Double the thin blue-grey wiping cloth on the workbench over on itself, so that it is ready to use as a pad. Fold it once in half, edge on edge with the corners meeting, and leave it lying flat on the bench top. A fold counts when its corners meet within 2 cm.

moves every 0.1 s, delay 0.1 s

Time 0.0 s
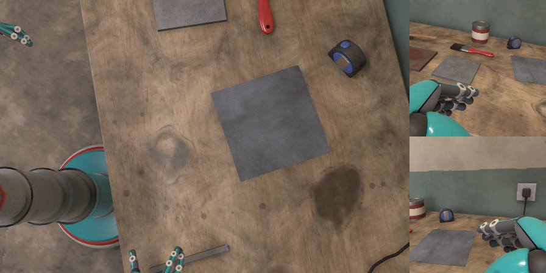C582 R480686228504550586598479507063t510492581i514569582m503570583r492570580l481569568e415652202 L419682308556557440433488426063t510508581i514431582m503430583r492430580l481431568e356665273

hold
Rm500499500
Ri499500500m500487499r500493501l500499501
Ri497500500m500471490r500472496l501484505
Ri496500500m501464475r501461481l504464497
Rm502474472r502467465l505460479
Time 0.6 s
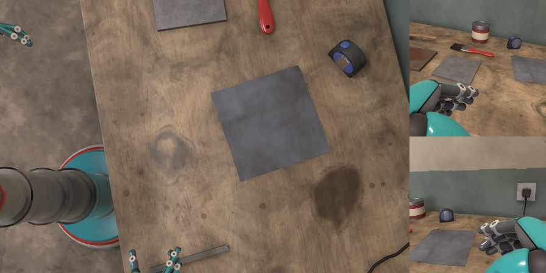C582 R480686228504550586598479507056t510492581i512569582m502547577r492550579l482558572e415652202 L419682308556557440433488426063t510508581i514431582m503430583r492430580l481431568e356665273

Rm501489480r502485469l503475470
Rl501493477
Rm500499495l500500489
hold
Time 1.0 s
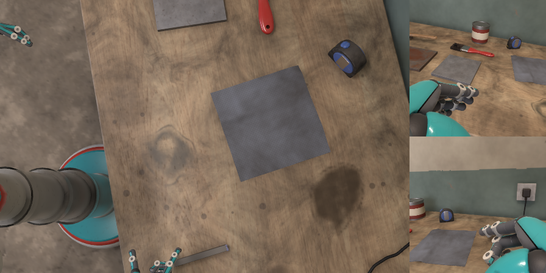C582 R480686228504550586598479507047t510492581i510569582m504529552r494527545l486525543e415652202 L419682308556557440433488426063t510508581i514431582m503430583r492430580l481431568e356665273

R501500501r500500499l500501498
R505500504501502498500m500500499
R511499510502505496500e504505504
R518499517503507495500e507507505
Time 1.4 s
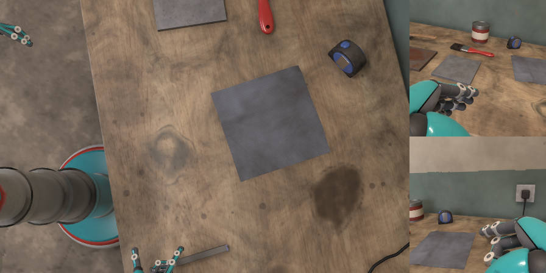C582 R482686229507549587597477505047t510492581i510569582m504529549r494527544l486526540e415652202 L419682308556557440433488426063t510508581i514431582m503430583r492430580l481431568e356665273

R525498523504510494500e510511508
R530497529505513494500e513513511
R533495533505515494500e516514514
R534493537505517496500e518515517
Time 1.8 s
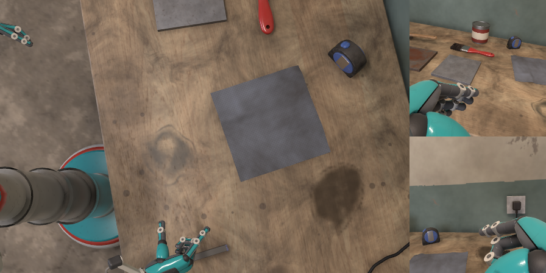C582 R494685240525542587594469488047t510492581i510569582m504529549r494527544l486526540e419657205 L419682308556557440433488426063t510508581i514431582m503430583r492430580l481431568e356665273

R533492540505518499500e520516520
R530491542504518503500
R525491543502516507500
R518491543500514510500e524510524
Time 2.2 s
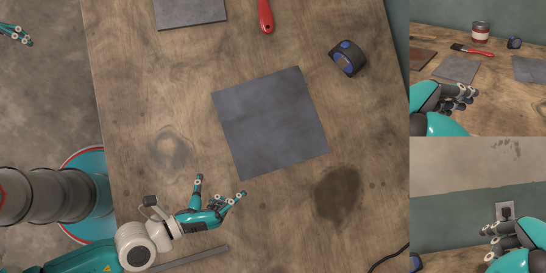C582 R508681257546538580588472462047t510492581i510569582m504529549r494527544l486526540e428663213 L419682308556557440433488426063t510508581i514431582m503430583r492430580l481431568e356665273

R511492543498511512500e523508527
R504492542496508514500e523506526
R497492539494505515500e523503523
R492492535492502515500e522501521
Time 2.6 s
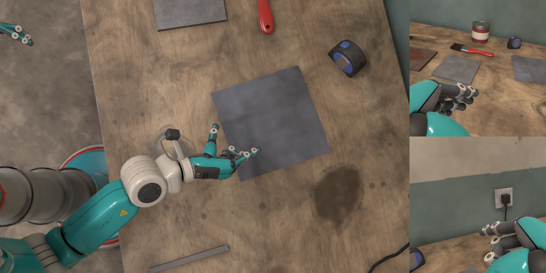C582 R513678276549549572586486450047t510492581i510569582m504529549r494527544l486526540e438667224 L419682308556557440433488426063t510508581i514431582m503430583r492430580l481431568e356665273

R488493530491499515500e520500519
R486493524491498513500e517499517
R486494518491497511500e514498515
R488495513492497508500e512497512
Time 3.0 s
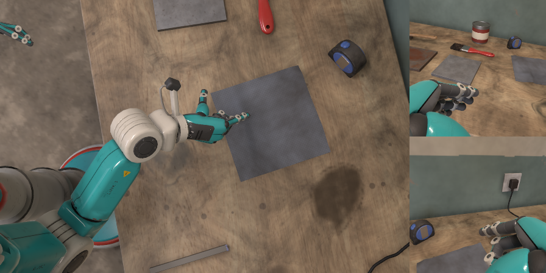C582 R508676288537567564588497453047t510492581i510569582m504529549r494527544l486526540e446667232 L419682308556557440433488426063t510508581i514431582m503430583r492430580l481431568e356665273

R491496508494498506500e509497508
R494497504497499503500
R497498501499499501500
hold
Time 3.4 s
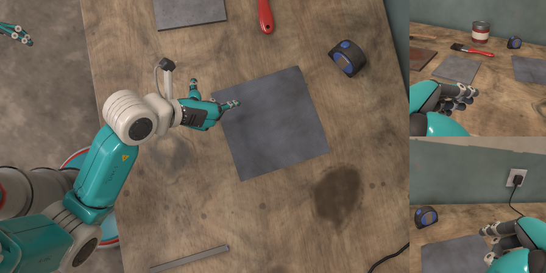C582 R504675292530574560589500455047t510492581i510569582m504529549r494527544l486526540e450666236 L419682308556557440433488427063t510508581i514431582m503430583r492430580l481431568e356664273

hold
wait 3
R499500498
hold
hold
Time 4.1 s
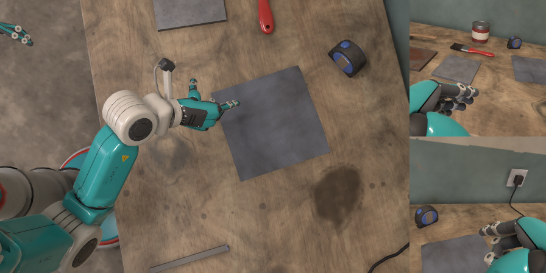C582 R504675291530574560590500456047t510492581i510569582m504529549r494527544l486526540e450666235 L419682308556557440433488427063t510508581i514431582m503430583r492430580l481431568e356664273

R499499499
hold
R501498504t500513501i500490501
R504496513t500514501i500488501e513496511
R507495521t500513500i500488500e519493516
R509495523t500509500i500489500e517492520
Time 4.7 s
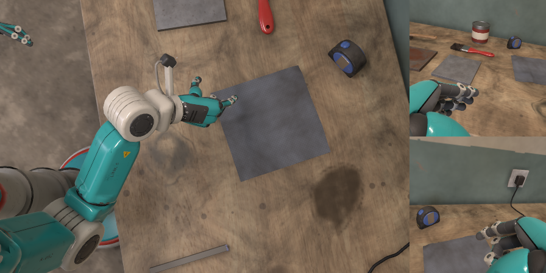C582 R505674294530574560590500456033t510502582i510560583m504529549r494527544l486526540e452665237 L419682308556557440433488426063t510508581i514431582m503430583r492430580l481431568e356664273

R507495519t500508500i500490500e513493517
R502497509t500507500i500495500
Rt500499500i500496500
R499499498t501512497i502483495m500500499r500500499l500500499
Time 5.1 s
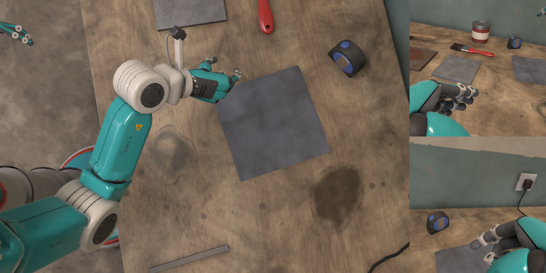C582 R508673302530574560590500455017t510512582i510549583m504529549r494527544l486526540e457663243 L419682308556557440433488427063t510508581i514431582m503430583r492430580l481431568e356665273

Rt500505499i501494499m501500500r499500500
R500500499t500501500i500503501m500500501 L499500499
R500504500i499509502m500500501r500500501e495505505 L499504499e497503504
R499510499e491512508 L499510499e494508506
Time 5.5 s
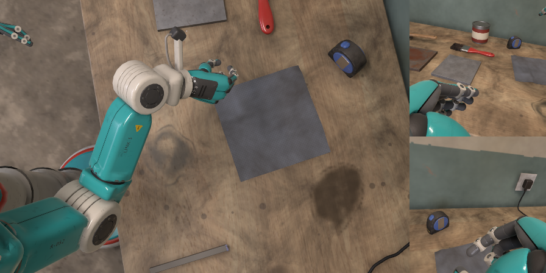C582 R508673302530574560590500456007t510518581i511542582m505529549r493527543l486526539e457663243 L419682308556557440433488427063t510508581i514431582m503430583r492430580l481431568e356665273

R498515499500500501500e490518508 L499515499e493514507
R499519499e491521508 L499520500e494517507
R499524499l500500501e490522508 L499524499e495519506
R499526499e490523507 L500525499e496519505
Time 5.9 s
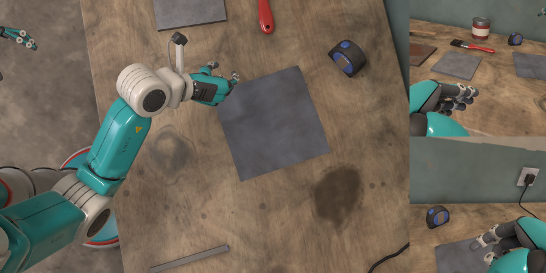C582 R508679302529575560590501455013t510515582i510547583m504529549r494527544l486526539e453670246 L419688308556557440433488427063t510508581i514431582m503430583r492430580l481431568e353669275

R499524499e492522506 L500524499e497520505
R500522499e495521505 L499522499e497520504
R500519499e496521505 L499519499e497519504
R499519499e496521505 L500519499e497519504
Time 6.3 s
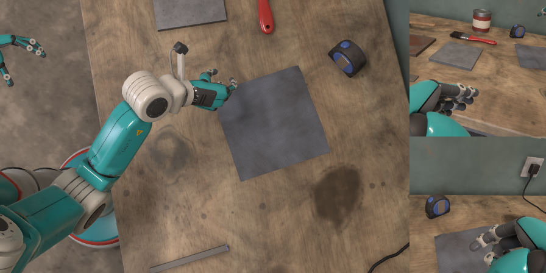C582 R508690302529575560590501456013t510515582i510547583m504529549r494527544l486526540e449679248 L419699308556557440433488427063t510508581i514431582m503430583r492430580l481431568e351678276

R499521499e496521505 L500521499e498520504
R500522498e496521505 L500522499e498520504
R500520499e496521505 L499520499e498520504
R500519499e497521505 L499520499e498520504
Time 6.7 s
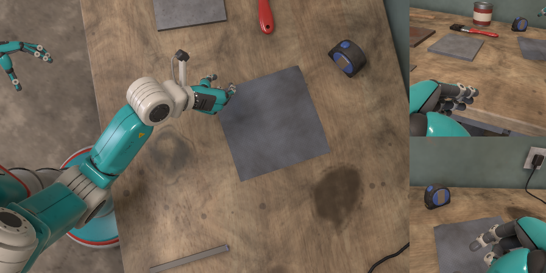C582 R508699302529575560590501456013t510515582i510547583m504529549r494527544l486526540e447688250 L419708308556557440433488427063t510508581i514431582m503430583r492430580l481431568e350686278

R499520499e496521505 L500520499e498520504
R499521499e496521505 L500520499e498520504
R500520499e497521505 L499520499e498520504
R500520499e496521505 L499521498e497520504
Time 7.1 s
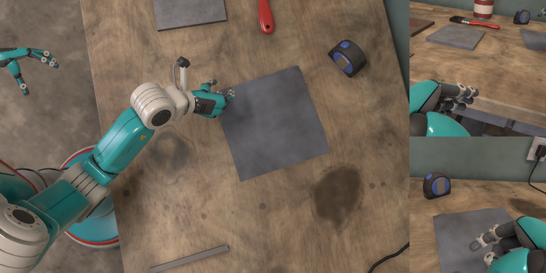C582 R508708302529574560590501455013t510515582i510547583m504529549r494527544l486526540e445698252 L419717308556557440433488426063t510508581i514431582m503430583r492430580l481431568e348694279

R500521498e495521506 L500522498e497519505
R500521499e495520506 L500521499e497519505
R500520499e495520506 L500520500e498519505
R499518499e495519507 L500518499e497518506
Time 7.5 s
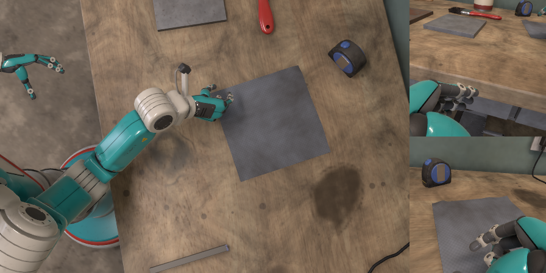C582 R508717302529574560590501456013t510515582i510547583m504529549r494527544l486526540e443707254 L419726308556557440433488426063t510508581i514431582m503430583r492430580l481431568e347702280

R499514499e495518508 L500514499e496517507
R500509499e495512509 L499509499e496511507
Re496504507 Le497504505
R500500498
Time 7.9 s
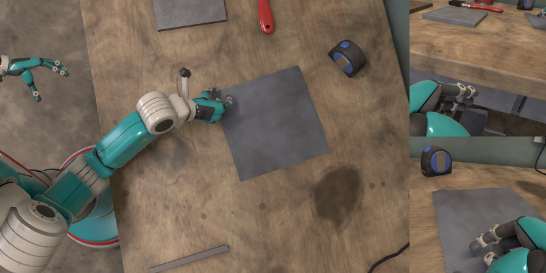C582 R508723302529575560590501456013t510515582i510547583m504529549r494527544l486526540e441714257 L419732308556557440433488427063t510508581i514431582m503430583r492430580l481431568e345709283

hold
hold
hold
R500503499t500498500i500502500
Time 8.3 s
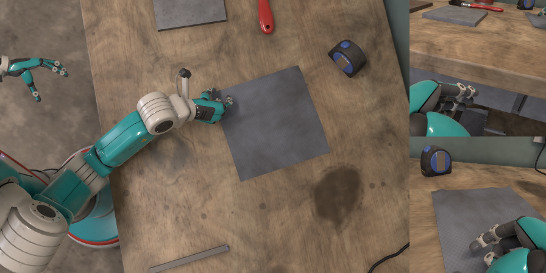C582 R508723302529574560590501456013t510515582i510547583m504529549r494527544l486526540e440714257 L419732308556557440433488427063t510508581i514431582m503430583r492430580l481431568e345709283

R500515499
R500526498501500501500
R500521498
R499510498
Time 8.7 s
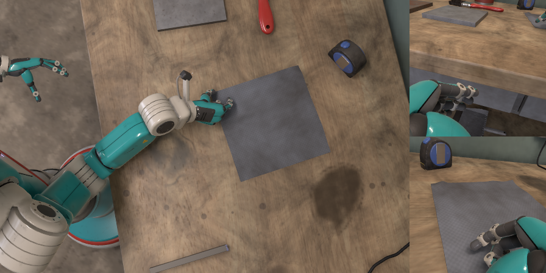C582 R508729302529574560590501455016t510513582i510549583m504529549r494527544l486526540e440714256 L419732308556557440433488427063t510508581i514431582m503430583r492430580l481431568e345709283

R499504499500500501500
L501500499
Rt498499500
hold
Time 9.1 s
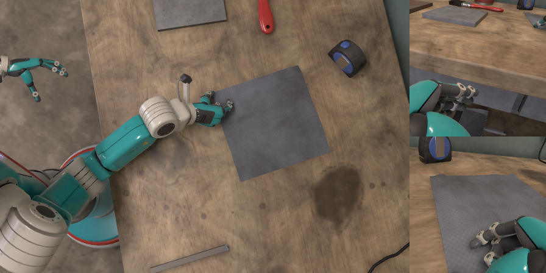C582 R508731301529574561590502455016t511514582i512550582m504529549r494527544l486526540e440715256 L419732308556557440433488427063t510508581i514431582m503430583r492430580l481431568e345709283

Rt497498500
Ri498500500
hold
R500503499t498500500
Rt499506499i499494499m500500499r500500499l501500499
Rt500512497i500489498m500500498r500500498l501500498
Rt500516496i501485497
Rt501517494i501481494m500500498r500500498l500500498
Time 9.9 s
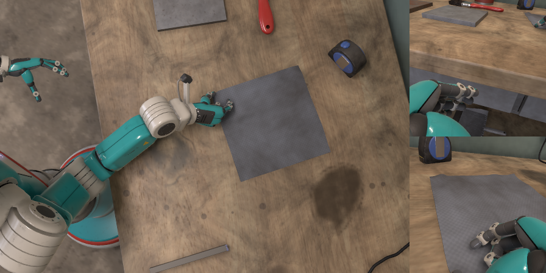C582 R508731301529574561590502455011t511518581i511548582m504529548r494527543l486526539e440715256 L419732308556557440433488427063t510508581i514431582m503430583r492430580l481431568e345709283

Rt501513495i501483494m500500498r500500498
Rt500510496m500500498l500500498
R499501499t501511496m500500498r500500498
Ri502488495m500500498
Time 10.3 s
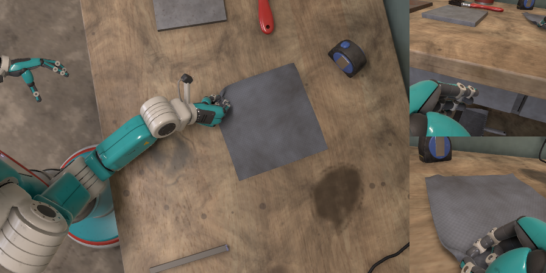C582 R508732301529574561590502456000t511528579i511537580m504529546r494527541l486526536e440715256 L419732308556557440433488426063t510508581i514431582m503430583r492430580l481431568e345709283

Rt501512495m500500498r500500498l500500498
Ri502486494m500500498
Rm500500498r500500498
Rr500501499l500501499
Rt500513494m500501499
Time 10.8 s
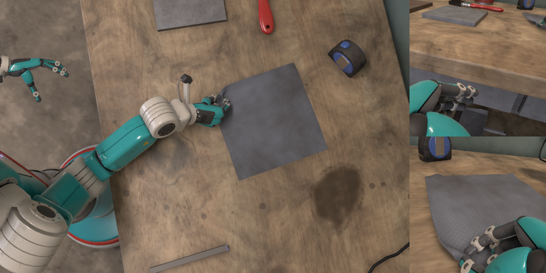C582 R508732301528574561590502455000t512528580i513537581m504529542r494527538l486527534e440715256 L419732308556557440433488427063t510508581i514431582m503430583r492430580l481431568e345709283

R500500500m500501499
R497496501i500485493
R494493502r499501499e500501499
R490493503t500511495i500487494e500502496
R488494503501501500500t500506498i500493497e500502496
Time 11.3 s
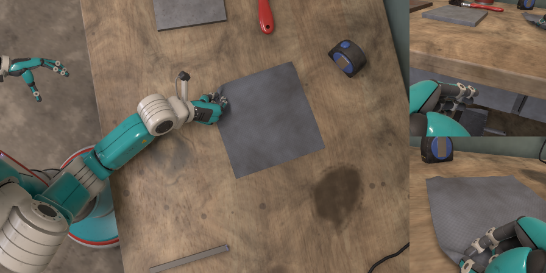C582 R506730302528575560590502456000t511528580i512537581m504530541r493528537l486527534e439715256 L419732308556557440433488427063t510508581i514431582m503430583r492430580l481431568e345709283

R491491501503504501500t499504499i499495498e501500498
R497486497505508503500e504500500
R500481493507510504500e506499501
R500478490507510504500i501494498e507499500
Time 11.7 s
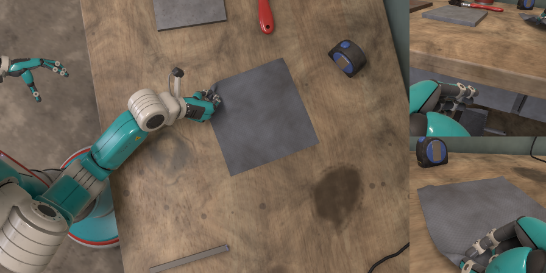C582 R503725303531572562586507449000t510528580i511538582m504530541r493528537l486527533e440715254 L419732308556557440433488427063t510508581i514431582m503430583r492430580l481431568e345709283

R502478486507510504500e509500499
R504480482507511503500e511501497
R507485480507511503500m500500501e512501494
R509489479507510504500e513500493
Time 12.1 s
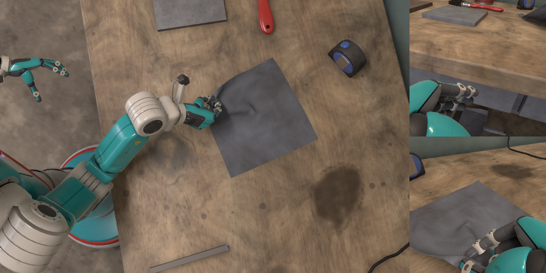C582 R505717297537567564576517437000t510527580i511537582m504530541r493528537l486527533e443715253 L419732308556557440433488427063t510508581i514431582m503430583r492430580l481431568e345709283

R509493481507510504500e512500493
R507495484506510503500e511500494
R504498490503506502500e507500496
R502499496501502501500
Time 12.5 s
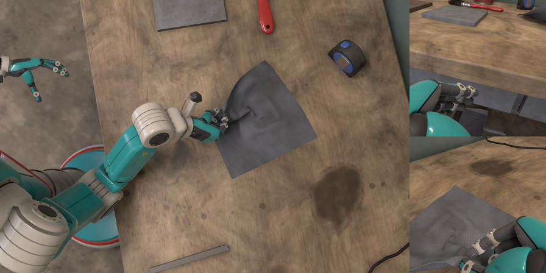C582 R508714290543564564565527429000t510527580i511537582m504530542r493528537l486527533e448716250 L419732308556557440433488427063t510508581i514431582m503430583r492430580l481431568e345709283

hold
hold
hold
R500499492504505502500e503500497
R502498485508510504500e505501493
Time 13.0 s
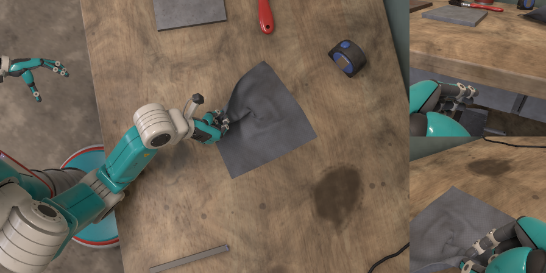C582 R509714289543564564565528429000t510527580i511537582m504530542r493528537l486527533e448716250 L419732308556557440433488427063t510508581i514431582m503430583r492430580l481431568e345709283

R504499480509512505500e507501490
R506502477509512505500e507501487
R508506475509511505500e508501482
R509510474509511506500e508501478
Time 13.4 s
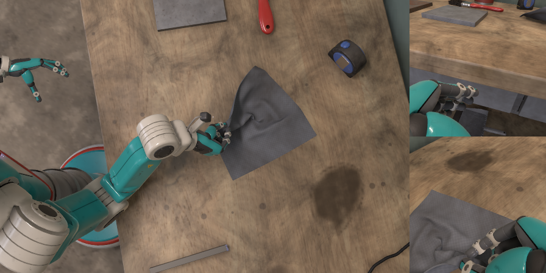C582 R510714282549559564551540424000t510527580i511537582m504530542r493528537l486527533e451716245 L419732308556557440433488427063t510508581i514431582m503430583r492430580l481431568e345709283

R510514475508511506500e507500477
R509517476508512505500e505500477
R506518480509512505500e501500481
R503518485509512506500e498500487
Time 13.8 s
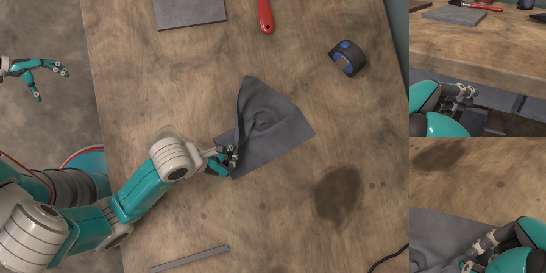C582 R515720272555555563534554423000t510527580i511537582m504530542r493528537l486527533e453716235 L419732308556557440433488427063t510508581i514431582m503430583r492430580l481431568e345709283

R501517489509511506500e496500494
R500515492508510505500e496501497
R500509495505507503500e498501499
hold
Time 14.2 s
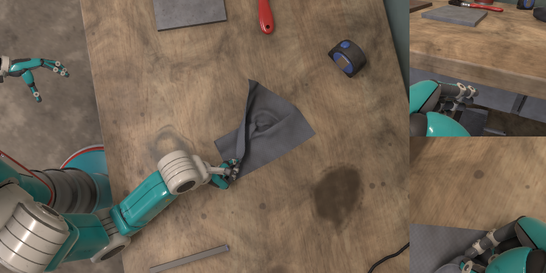C582 R516727267561552560517566426000t510527580i511537582m504530542r493528537l486527533e452717232 L419732308556557440433488427063t510508581i514431582m503430583r492430580l481431568e345709283

hold
hold
hold
hold
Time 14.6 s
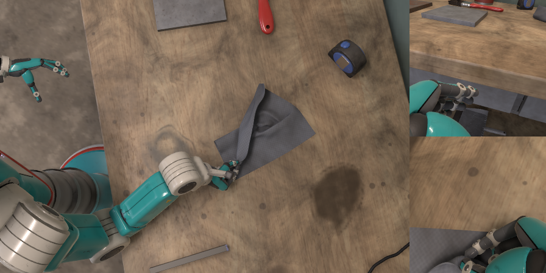C582 R516728266562551559514567427000t510527580i511537582m504530542r493528537l486527533e452717231 L419732308556557440433488427063t510508581i514431582m503430583r492430580l481431568e345709283

hold
hold
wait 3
R499499500i501495498r500500501l500500501
R499496501t501499500i500499499m500500501r501499502l500500502
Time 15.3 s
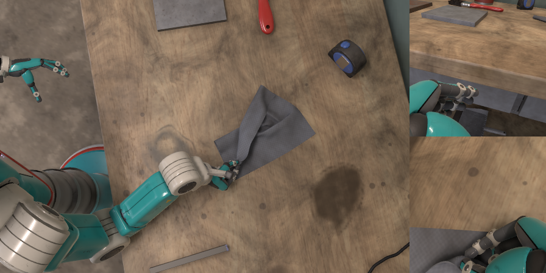C582 R516728266562551559514567427000t510527580i511537582m504530542r493528537l486527533e452717231 L419732308556557440433488427063t510508581i514431582m503430583r492430580l481431568e345709283

R501487499498499499500t500491502i499506501m500498503r500499504l501499504
R503479498496498498500t500488502i499510501m500499506r500499505l500499503
R504476504491496498500t500489501m500500503
R506476514487494497500m500500502r500500503l500500501
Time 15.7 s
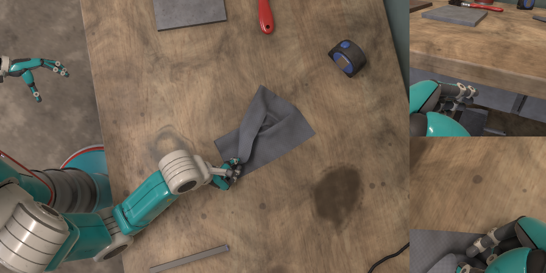C582 R517723266562552559516564425005t510521582i510542582m504528545r493527541l486526537e454716232 L419732308556557440433488427063t510508581i514431582m503430583r492430580l481431568e345709283

R509483525485493496500m500500502r500500501
R511491532485492496500r500500501l500500501e524487521
R513497535485492496500l500500501e522486523
R515500536485493495500
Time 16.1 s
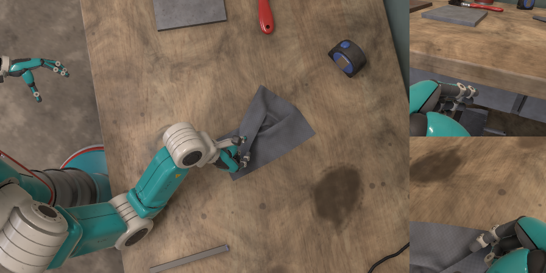C582 R520716276559561553527547416013t510515582i510547583m504528548r493527543l486526538e464712240 L419732308556557440433488426063t510508581i514431582m503430583r492430580l481431568e345709283

R515502536485493495500
R514504535485492496500
R512505531485492496500
R510507527485492496500
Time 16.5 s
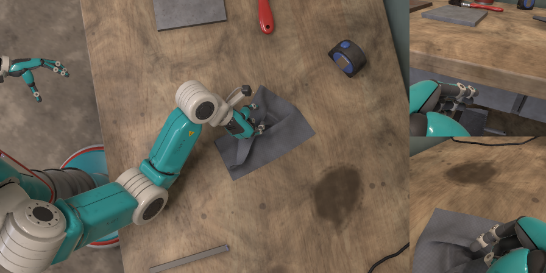C582 R527718291558569544539525411014t510514582i510548583m504528549r493527544l485526539e470705252 L419732308556557440433488426063t510508581i514431582m503430583r492430580l481431568e345709283

R508511523486492495500
R505513519487493496500
R502509510491496498500
hold
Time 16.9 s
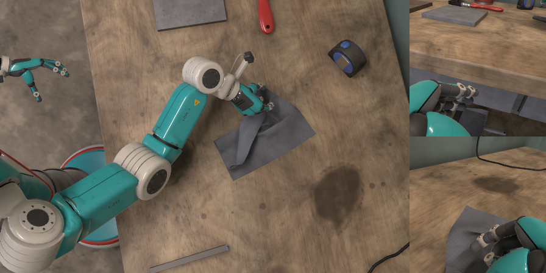C582 R531722302558574535549503413014t510514582i510548583m504528549r493527544l485526539e472698262 L419732308556557440433488426063t510508581i514431582m503430583r492430580l481431568e345709283

hold
hold
hold
R498498496502496506500t500493500i500506500
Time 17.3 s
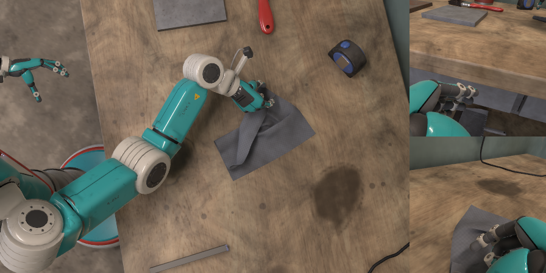C582 R531723303558574534550500414014t510514582i510548583m504528549r493527544l485526539e471697264 L419732308556557440433488427063t510508581i514431582m503430583r492430580l481431568e345709283

R497496493504492512500t500483500i500517500
R496495490504490515500t500484500
R496495490504490515500
R496495490504490515500
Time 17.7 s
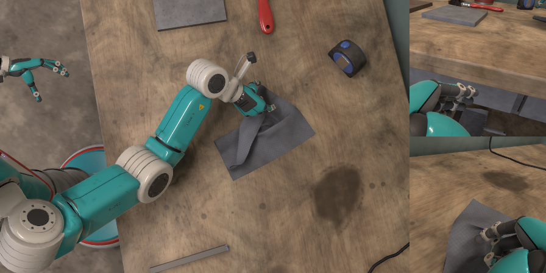C582 R530722301543580541557511419034t510501582i510562583m504528549r493527544l485526539e473699259 L419732308556557440433488427063t510508581i514431582m503430583r492430580l481431568e345709283

R496496489504490515500
R496496488504491516500
R496496488504491516500
R497496489504490515500
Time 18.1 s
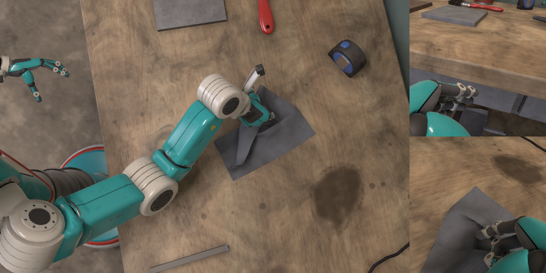C582 R528721297518584551564529429040t510497582i510564583m504529549r493527544l485526539e475700254 L419732308556557440433488427063t510508581i514431582m503430583r492430580l481431568e345709283

R498496490504490515500
R499496491504490515500e511489495
R499497492504491514500
R499497495503495509500
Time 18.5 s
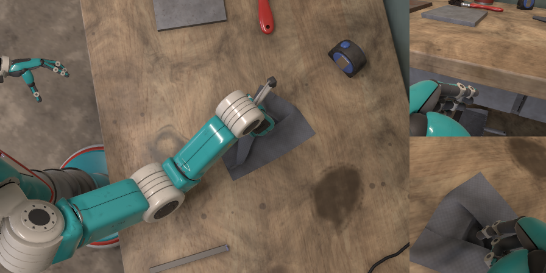C582 R527719293491582556564548440040t510497582i510564583m504529549r493527544l485526539e479697251 L419732308556557440433488427063t510508581i514431582m503430583r492430580l481431568e345709283

R498498498501498503500
hold
hold
hold
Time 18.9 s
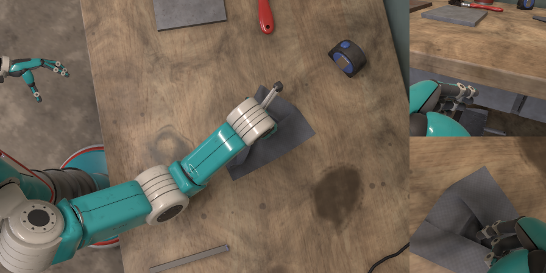C582 R527719292482580558563554445040t510497582i510564583m504529549r493527544l485526539e480696251 L419732308556557440433488427063t510508581i514431582m503430583r492430580l481431568e345709283

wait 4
R499506501
R500512502500500501500
R500514502
R499513501
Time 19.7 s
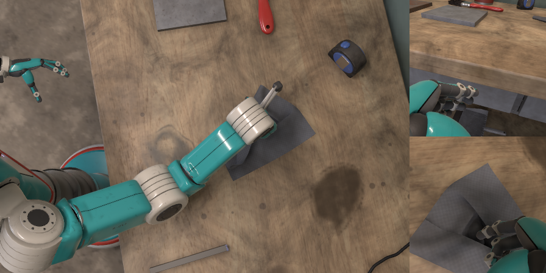C582 R527722293481580558563555445040t510497582i510564583m504529549r493527544l485526539e480696251 L419732308556557440433488426063t510508581i514431582m503430583r492430580l481431568e345709283

R498511501
R497508501
R497504500
hold
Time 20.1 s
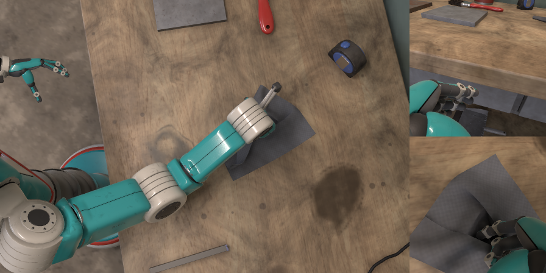C582 R527726294481580558563555445039t510497582i510564583m504529549r493527544l485526539e479697252 L419732308556557440433488426063t510508581i514431582m503430583r492430580l481431568e345709283

hold
R496501501i499502500
R494501503
R492501505
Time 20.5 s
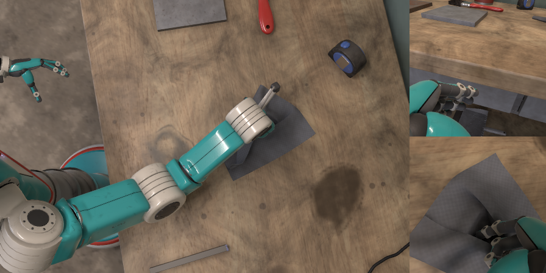C582 R526726294482580557563554445039t510497582i511564583m504529549r493527544l485526539e479697252 L419732308556557440433488427063t510508581i514431582m503430583r492430580l481431568e345709283

R491501507
R490501507
R491501506
R492501504i498499500
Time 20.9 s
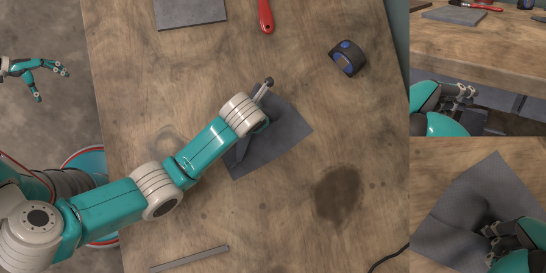C582 R523726296482580557563554445040t510497582i511566583m504529549r493527544l485526539e477698253 L419732308556557440433488427063t510508581i514431582m503430583r492430580l481431568e345709283

R494501503
Ri498499500
R497501500
hold
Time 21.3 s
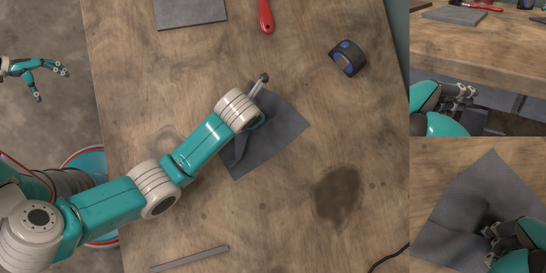C582 R522726298482580557563554445040t510497582i510565583m504529549r493527544l485526539e476699253 L419732308556557440433488426063t510508581i514431582m503430583r492430580l481431568e345709283

R498501500i499499499
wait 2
Ri500502500
hold
R497500499
R495498500502499501500i501503499
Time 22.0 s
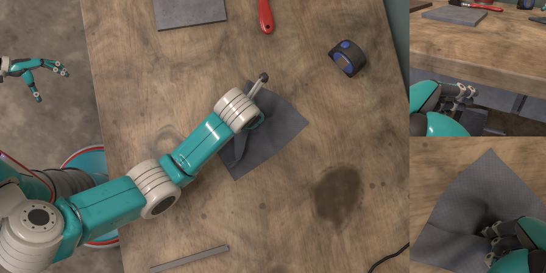C582 R521726298481580557563554445039t510497582i509563583m504529549r493527544l485526539e476699253 L419732308556557440433488427063t510508581i514431582m503430583r492430580l481431568e345709283

R493497500503498502500
R493496500503498502500i500502500
R493495501503498502500i500500501
R494494502503498502500
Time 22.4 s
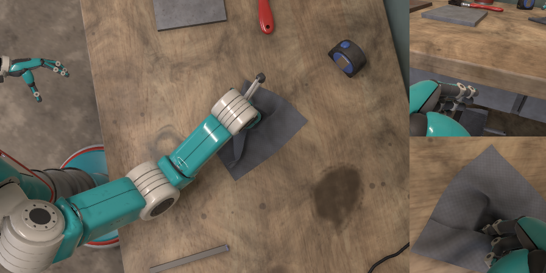C582 R519725298478577560563558448041t510497582i510567582m504529549r493527544l485526539e476700253 L419732308556557440433488427063t510508581i514431582m503430583r492430580l481431568e345709283

R495495501503498502500i500498500
R497497500
hold
hold
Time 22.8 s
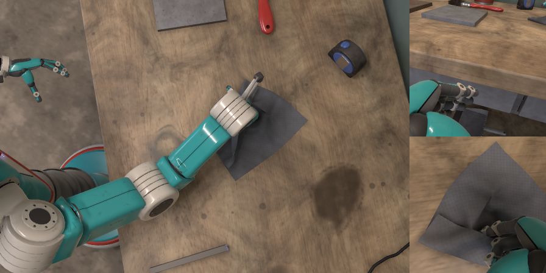C582 R518724299475575562563561452040t510497582i510565583m504529549r493527544l485526539e475700252 L419732308556557440433488427063t510508581i514431582m503430583r492430580l481431568e345709283

hold
R497496501
R495493502
R494492504
R494493505
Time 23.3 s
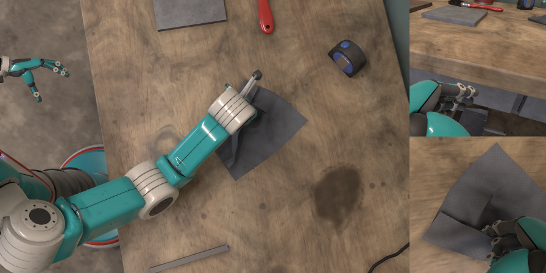C582 R517722300475575562563561451040t510497582i510565582m504529549r493527544l485526539e475700253 L419732308556557440433488427063t510508581i514431582m503430583r492430580l481431568e345709283

R496495507
R499497509
R501499510
R501499509
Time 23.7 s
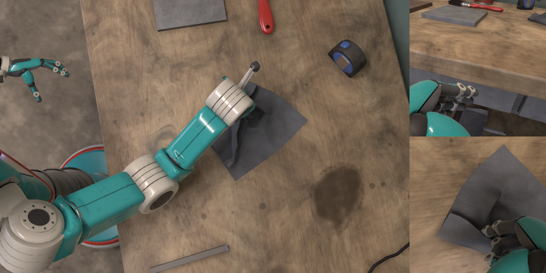C582 R516721304475575562563561451040t510497582i510565582m504529549r493527544l485526539e475699255 L419732308556557440433488427063t510508581i514431582m503430583r492430580l481431568e345709283

R500499505
hold
hold
hold
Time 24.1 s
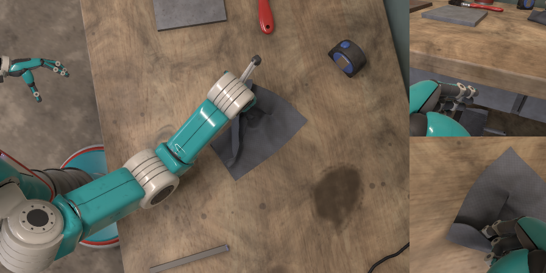C582 R516721306475575562563561451040t510497582i510565582m504529549r493527544l485526539e475697258 L419732308556557440433488426063t510508581i514431582m503430583r492430580l481431568e345709283

hold
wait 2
R500501500501501498500t500502500i500498500
R501502501502501497500t500508501i500492501r500500499
R502503502502501497500t500505500i500495500r500499500
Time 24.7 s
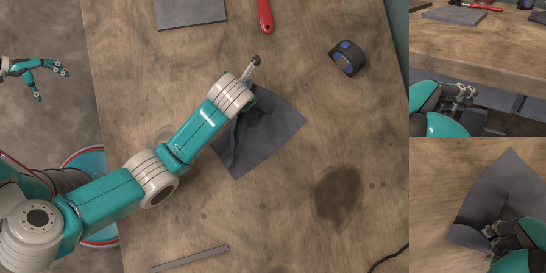C582 R517721306476575562563560451039t510497582i510564583m504529549r493527544l485526539e475697257 L419732308556557440433488427063t510508581i514431582m503430583r492430580l481431568e345709283

R502503502502501497500t500506501i500494501r500500499
R502502502502501496500t500502500i500497500r500500501
R502502502502501496500i500497500r500501500
R502502501503501497500t500508499i501491499m500500499r500500499l501500500
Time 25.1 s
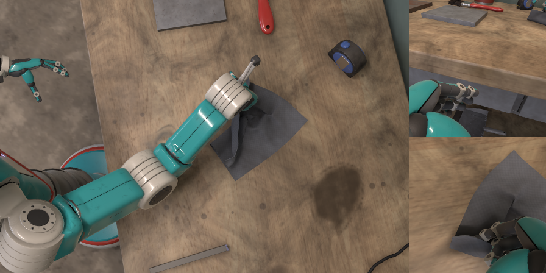C582 R518722307481574564566559452029t510504583i510557583m504529549r493527543l485526539e475698257 L419732308556557440433488427063t510508581i514431582m503430583r492430580l481431568e345709283

R502502501503501497500t500502500i500497500m499500500r500499500
R502503502502502496500t500503500i500497500r500499500
R501503502502502496500t500502500i500497500
R501502500502501497500t500510499i500489498m500500499r500501499
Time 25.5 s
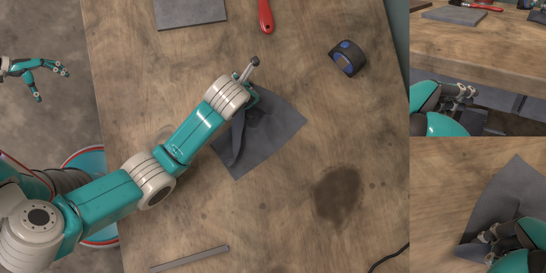C582 R519724309486573567567557453022t510508582i510552583m504528549r493526543l486526539e474699257 L419732308556557440433488427063t510508581i514431582m503430583r492430580l481431568e345709283

R501501498502501497500t500505500i500495500m501500500r500501500
R501501497502501496500t500505500
R501501497502501496500t500504500i500498500
Rt500511497i501489497m500500499r500500499l500500499
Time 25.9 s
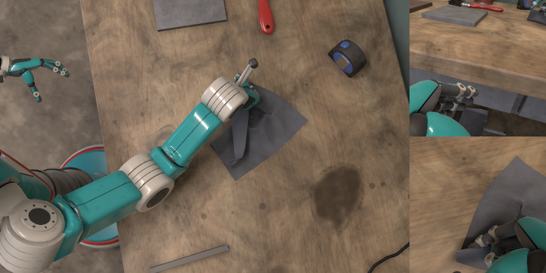C582 R520725309490571570570555454012t510515582i510545583m504528548r493527543l486526539e473701256 L419732308556557440433488427063t510508581i514431582m503430583r492430580l481431568e345709283

Rt500501500i499500500m500500501r500499500l500500501
R499499499501500500500
Ri499506501r500500501
hold
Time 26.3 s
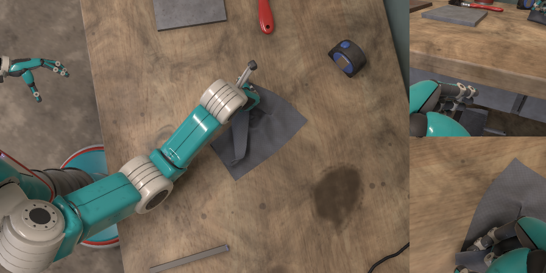C582 R521725308492570571570554454007t510519582i510543582m505528549r493526543l486526539e472702255 L419732308556557440433488427063t510508581i514431582m503430583r492430580l481431568e345709283

hold
hold
hold
hold
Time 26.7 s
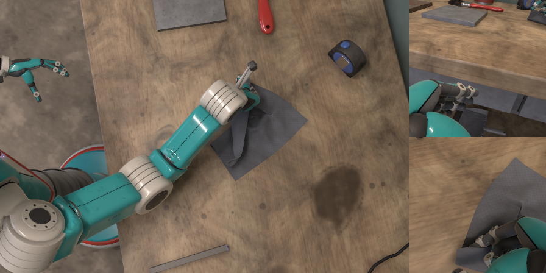C582 R521725308492570571570554454010t510517582i510545582m505528550r493526544l486526540e472702255 L419732308556557440433488427063t510508581i514431582m503430583r492430580l481431568e345709283

R500501498t500506500i501496500
R501502498
R501502498t499506500i500496500
R501501497t500505500i500496500
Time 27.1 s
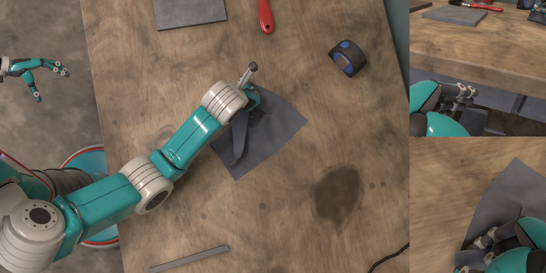C582 R521726308492570571570554454003t510522582i511542583m505528550r493526544l486526540e472702255 L419732308556557440433488427063t510508581i514431582m503430583r492430580l481431568e345709283

R501501497t500505500i500496501
Rt500506500i500496500
R500500499t500506500i501494500
Rt500506499i501493499
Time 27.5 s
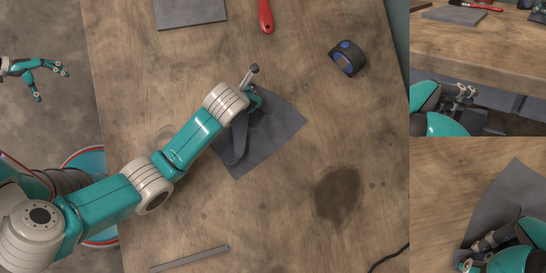C582 R522726308492570571570554454000t510527583i510538583m505528550r493526544l486526540e473702255 L419732308556557440433488427063t510508581i514431582m503430583r492430580l481431568e345709283

hold
Rt500506499i501493498
Rt500510497i501492497m500500499
Rt502518493i503484493m500500498r500500498l500500499
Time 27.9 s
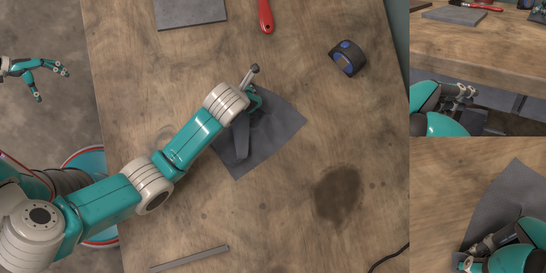C582 R522726308492570571570554454000t510527583i511536583m505529549r493526544l486526540e473701255 L419732308556557440433488427063t510508581i514431582m503430583r492430580l481431568e345709283

Rt503526488i505477488l500500498
Rt503527487i505476487m500500498r500500498
Rm500500498r500500498
Rt503526487m500500498r500500498l501500498
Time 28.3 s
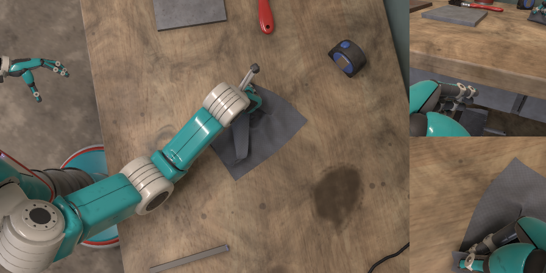C582 R522726308492570571570554454000t510529583i511535583m504529547r494526542l486526538e473701255 L419732308556557440433488427063t510508581i514431582m503430583r492430580l481431568e345709283

Rm500500498
R499497498500501500500m500500498r500500498
R498491497502504500500m500500498l500500498
R499486495503506499500m500500498r500500498
R500482494503506499500m500500498
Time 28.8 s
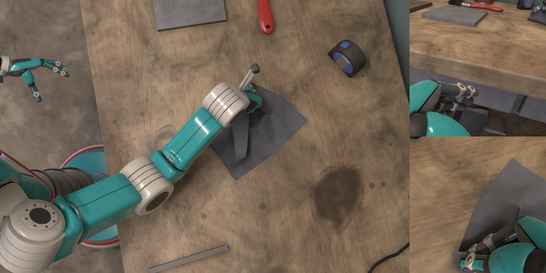C582 R522725307494569572569555453000t510529583i511535583m504529545r494526539l486526536e473702255 L419732308556557440433488427063t510508581i514431582m503430583r492430580l481431568e345709283

R503479492504506500500m500500498r500501499
R507478490504507500500m500500498l500501499
R511479488504507499500
R513483487504507499500
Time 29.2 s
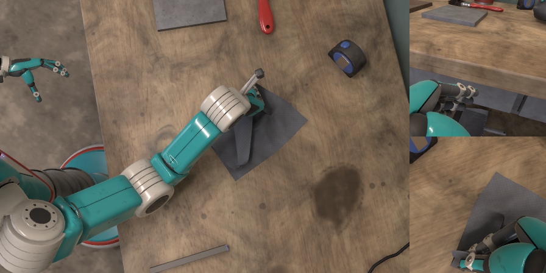C582 R524717304501566575565557449000t510529583i511535583m504529543r494527538l486527534e473702254 L419732308556557440433488427063t510508581i514431582m503430583r492430580l481431568e345709283

R514488488504507499500m500500499r500501499
R513493489504507499500
R510496491503506500500
R505498494
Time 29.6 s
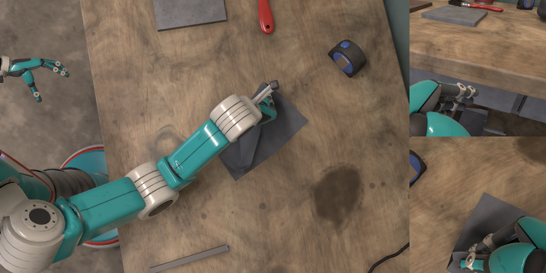C582 R530711300510561579560559446000t510529583i511535583m504530542r494528537l486527534e475700252 L419732308556557440433488427063t510508581i514431582m503430583r492430580l481431568e345709283

hold
hold
hold
R505500495501502499500
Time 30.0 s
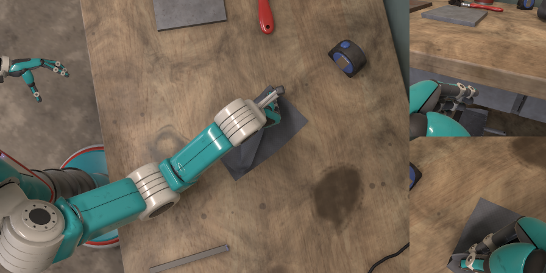C582 R532711298512560579558560445000t510529583i511535583m504530542r494528537l486527534e476700252 L419732308556557440433488427063t510508581i514431582m503430583r492430580l481431568e345709283

R511500491502504499500
R514502488502504500500
R516504486502504500500
R518508485502504499500
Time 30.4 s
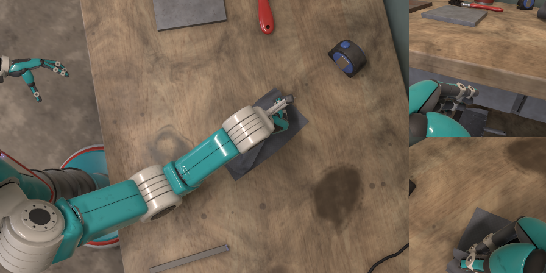C582 R537712295516558580556561444000t509529583i511535583m504530542r494528537l486527534e477699251 L419732308556557440433488427063t510508581i514431582m503430583r492430580l481431568e345709283

R519512485502504499500
R519516486502504499500
R517520488502504500500
R513521491502504500500
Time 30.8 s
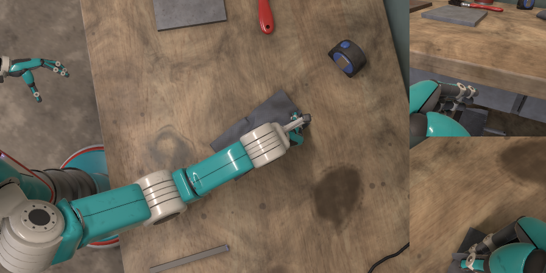C582 R545718289521555580554562443000t509529583i511535583m504530542r494528537l486527534e479697249 L419732308556557440433488426063t510508581i514431582m503430583r492430580l481431568e345709283

R509520493502504499500
R506518495502504499500
R503515497502504499500
R501508499
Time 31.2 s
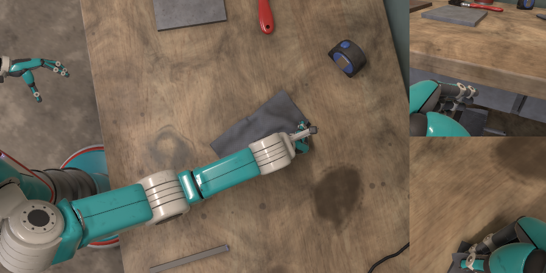C582 R550726287526553581551564442000t509529583i511535583m504530542r494528537l486527534e481695249 L419732308556557440433488426063t510508581i514431582m503430583r492430580l481431568e345709283

hold
R498499499
hold
hold
R500499498
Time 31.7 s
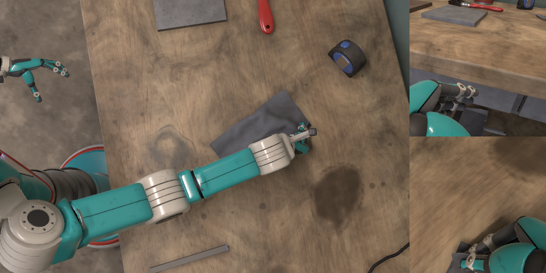C582 R550728286528552581550564442000t509529583i511534583m504530542r494528537l486527534e481695250 L419732308556557440433488427063t510508581i514431582m503430583r492430580l481431568e345709283

R501499497
R501498496t503517492i503484492m500500501r500500501l500500501
R500498495t501507497i501493497m500499505r500499504l500499502
R501498492499501499500t501488500i499510500m500499504r500498504l500499503
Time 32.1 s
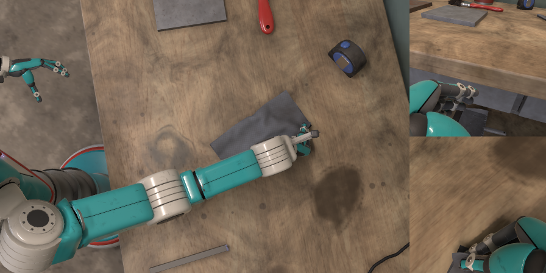C582 R551728285528552581550564442000t509529583i511535583m504530542r494528537l486527534e482694249 L419732308556557440433488426063t510508581i514431582m503430583r492430580l481431568e345709283

R502497488498501499500t501485499i499514499m500499505r500499505
R502495484497501498500t501484499i499514499m500500504l500500503
R502494482497501498500t500492499i500507500l500499503
R501492481498501498500t500498500i500501500
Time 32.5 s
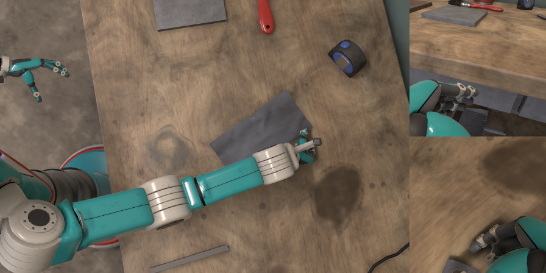C582 R553727280530554579551561439014t510514582i510548582m504528548r494526543l486526538e482694247 L419732308556557440433488427063t510508581i514431582m503430583r492430580l481431568e345709283

R499490482498501498500
R498491484497501498500i500499500
R498492488497501498500e499503489
R498495493
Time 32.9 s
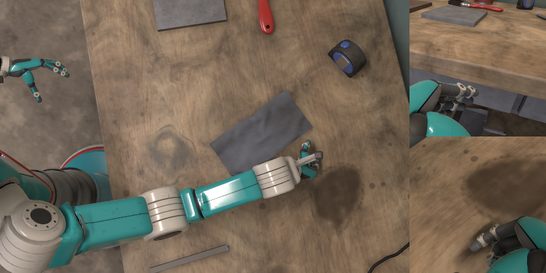C582 R553723273533556576551557436014t510514582i510548582m504529549r494527543l486525539e481697241 L419732308556557440433488427063t510508581i514431582m503430583r492430580l481431568e345709283

hold
hold
hold
R488492492498498497500t500493500i500507500
R478485484496495495500
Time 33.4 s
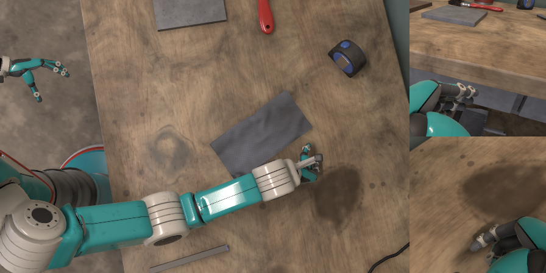C582 R553723272533557576551556435014t510514582i510548583m504529549r494527543l486525539e481697240 L419732308556557440433488427063t510508581i514431582m503430583r492430580l481431568e345709283

R471482480494494495500
R467483481494494495500
R463487482495495494500
R460492482495495494500
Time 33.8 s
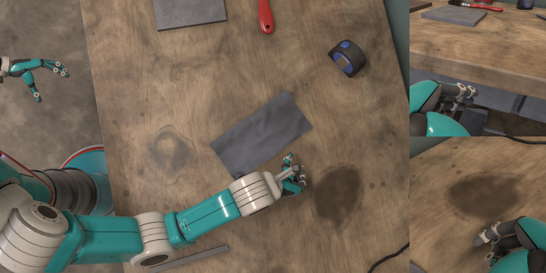C582 R542717265531560574560547436024t510507582i510555583m504529549r494527543l486525539e474705230 L419732308556557440433488427063t510508581i514431582m503430583r492430580l481431568e345709283

R457496484495494495500
R455499486494494495500
R456502490494494495500
R458503493495494495500
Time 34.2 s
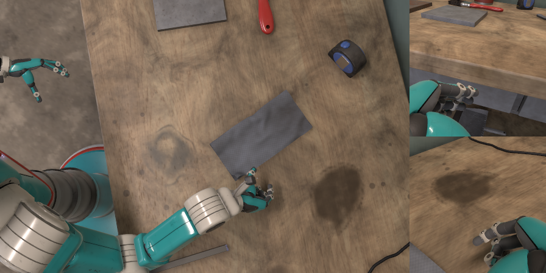C582 R525715258531563571569537437025t510507582i510555583m504529549r494527543l486525539e461711219 L419732308556557440433488427063t510508581i514431582m503430583r492430580l481431568e345709283

R461504496495494495500
R466504497495495495500e471500485
R479502498497497497500
hold
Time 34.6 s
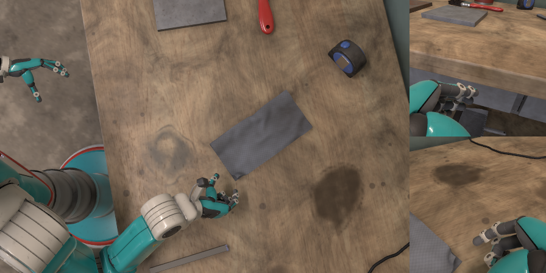C582 R509716256530566568576527441025t510507582i510555583m504529549r494527543l486525539e447713212 L419732308556557440433488427063t510508581i514431582m503430583r492430580l481431568e345709283

R499500500
hold
R500499499t500494500i500506500
R502493497500498499500t500488500i500512500
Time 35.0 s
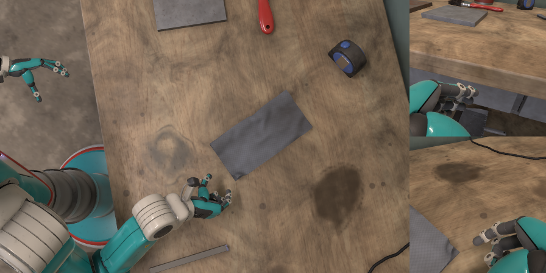C582 R507717256530567568577526441025t510507582i510555583m504529549r494527543l486525539e446713212 L419732308556557440433488427063t510508581i514431582m503430583r492430580l481431568e345709283

R504485495500497498500
R506480493500497497500
R507478493500497497500
R507479493499497497500
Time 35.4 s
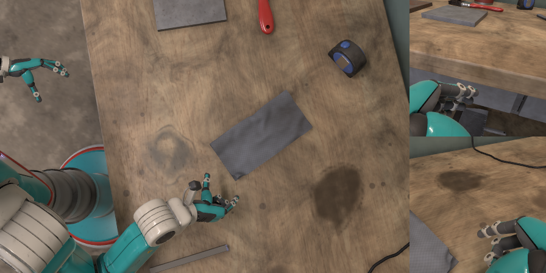C582 R509712254529566569579524444042t510495582i510567583m504529549r494527543l486525539e449711210 L419732308556557440433488427063t510508581i514431582m503430583r492430580l481431568e345709283

R506482494499498498500
R503489496500499499500
hold
hold
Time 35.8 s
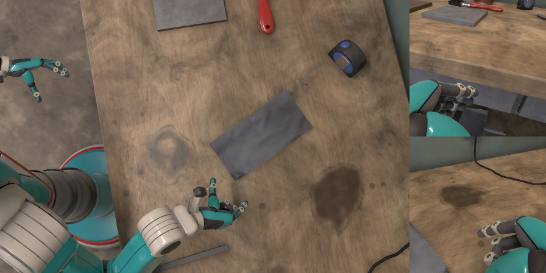C582 R511704252529566569582521446043t510495582i510567582m504529549r494527543l486525539e454709209 L419732308556557440433488426063t510508581i514431582m503430583r492430580l481431568e345709283

R499499499
R499500501
R499506510501503502500
R498513520502506504500
R498518527502507505500
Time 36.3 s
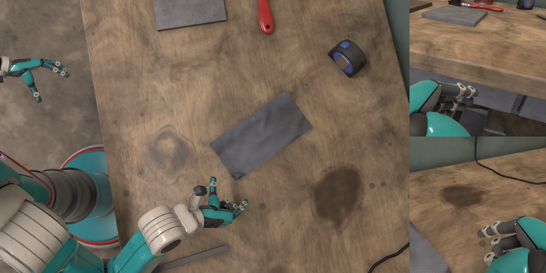C582 R511705254529566569581522445043t510495582i510567582m504529549r494527543l486525539e454710210 L419732308556557440433488426063t510508581i514431582m503430583r492430580l481431568e345709283

R498521529502507506500
R498524529503508506500
R498526527503508506500e500507523
R498526517502507506500e497505515
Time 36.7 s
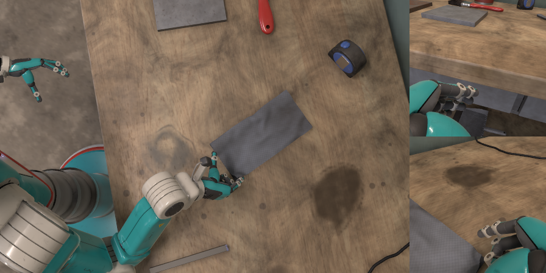C582 R511715266531566568572531437043t510495582i510567583m504529549r494527543l486525539e455713220 L419732308556557440433488426063t510508581i514431582m503430583r492430580l481431568e345709283

R498523505502507505500e493504508
R498515494
R499508486
R499504483500500501500
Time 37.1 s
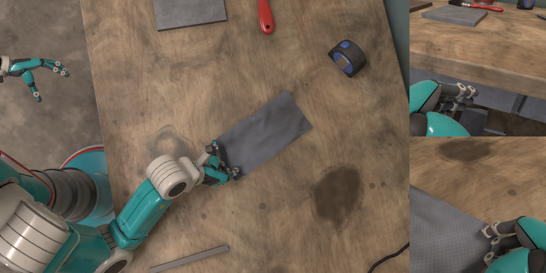C582 R511724269533566567564537432043t510495582i510567583m504529549r494527543l486525539e453715223 L419732308556557440433488426063t510508581i514431582m503430583r492430580l481431568e345709283

R499503484
R499504490
R499504496
R499503499
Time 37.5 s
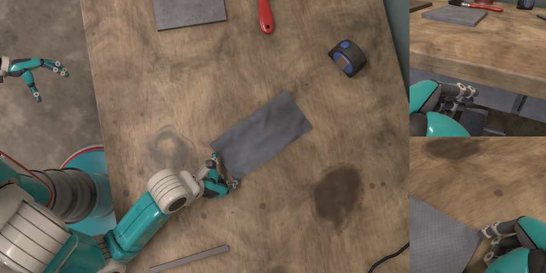C582 R510726264533567567563537432043t510495582i510567583m504529549r494527543l486525539e450715219 L419732308556557440433488427063t510508581i514431582m503430583r492430580l481431568e345709283

R499501500
hold
hold
R499487498499497498500
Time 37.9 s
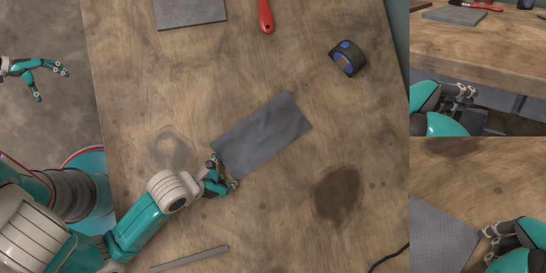C582 R510727264533567567563537432043t510495582i510567583m504529549r494527543l486525539e450715219 L419732308556557440433488427063t510508581i514431582m503430583r492430580l481431568e345709283

R498473495498494496500
R498464489497493494500
R499461482497493494500e513489483
R499465477498493495500
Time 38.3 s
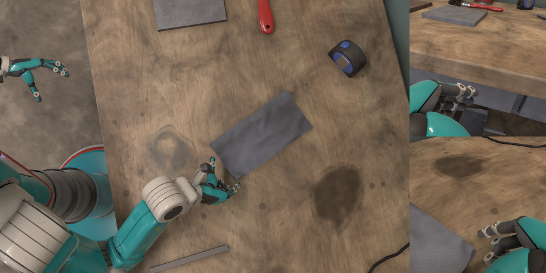C582 R510715261531567567571531436043t510495582i510567583m504529549r494527543l486525539e452713217 L419732308556557440433488427063t510508581i514431582m503430583r492430580l481431568e345709283

R498473477498493496500
R498485485498496497500
R499494494
hold
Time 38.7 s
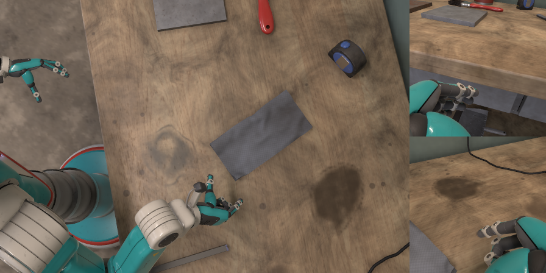C582 R510706253530567568577525441043t510495582i510567583m504529549r494527543l486525539e454709210 L419732308556557440433488426063t510508581i514431582m503430583r492430580l481431568e345709283

hold
hold
hold
hold
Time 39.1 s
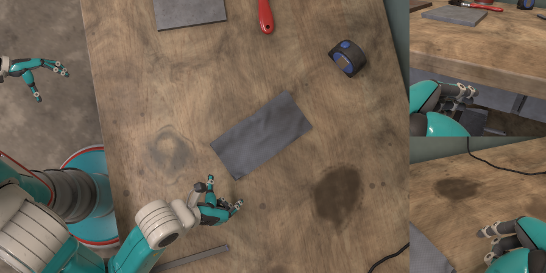C582 R510706253530567568577525441043t510495582i510567583m504529549r494527543l486525539e455709210 L419732308556557440433488427063t510508581i514431582m503430583r492430580l481431568e345709283

hold
hold
hold
hold
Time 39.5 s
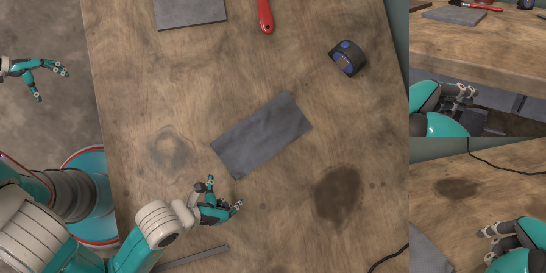C582 R510706253530567568577525441043t510495582i510567583m504529549r494527543l486525539e455709210 L419732308556557440433488427063t510508581i514431582m503430583r492430580l481431568e345709283

done
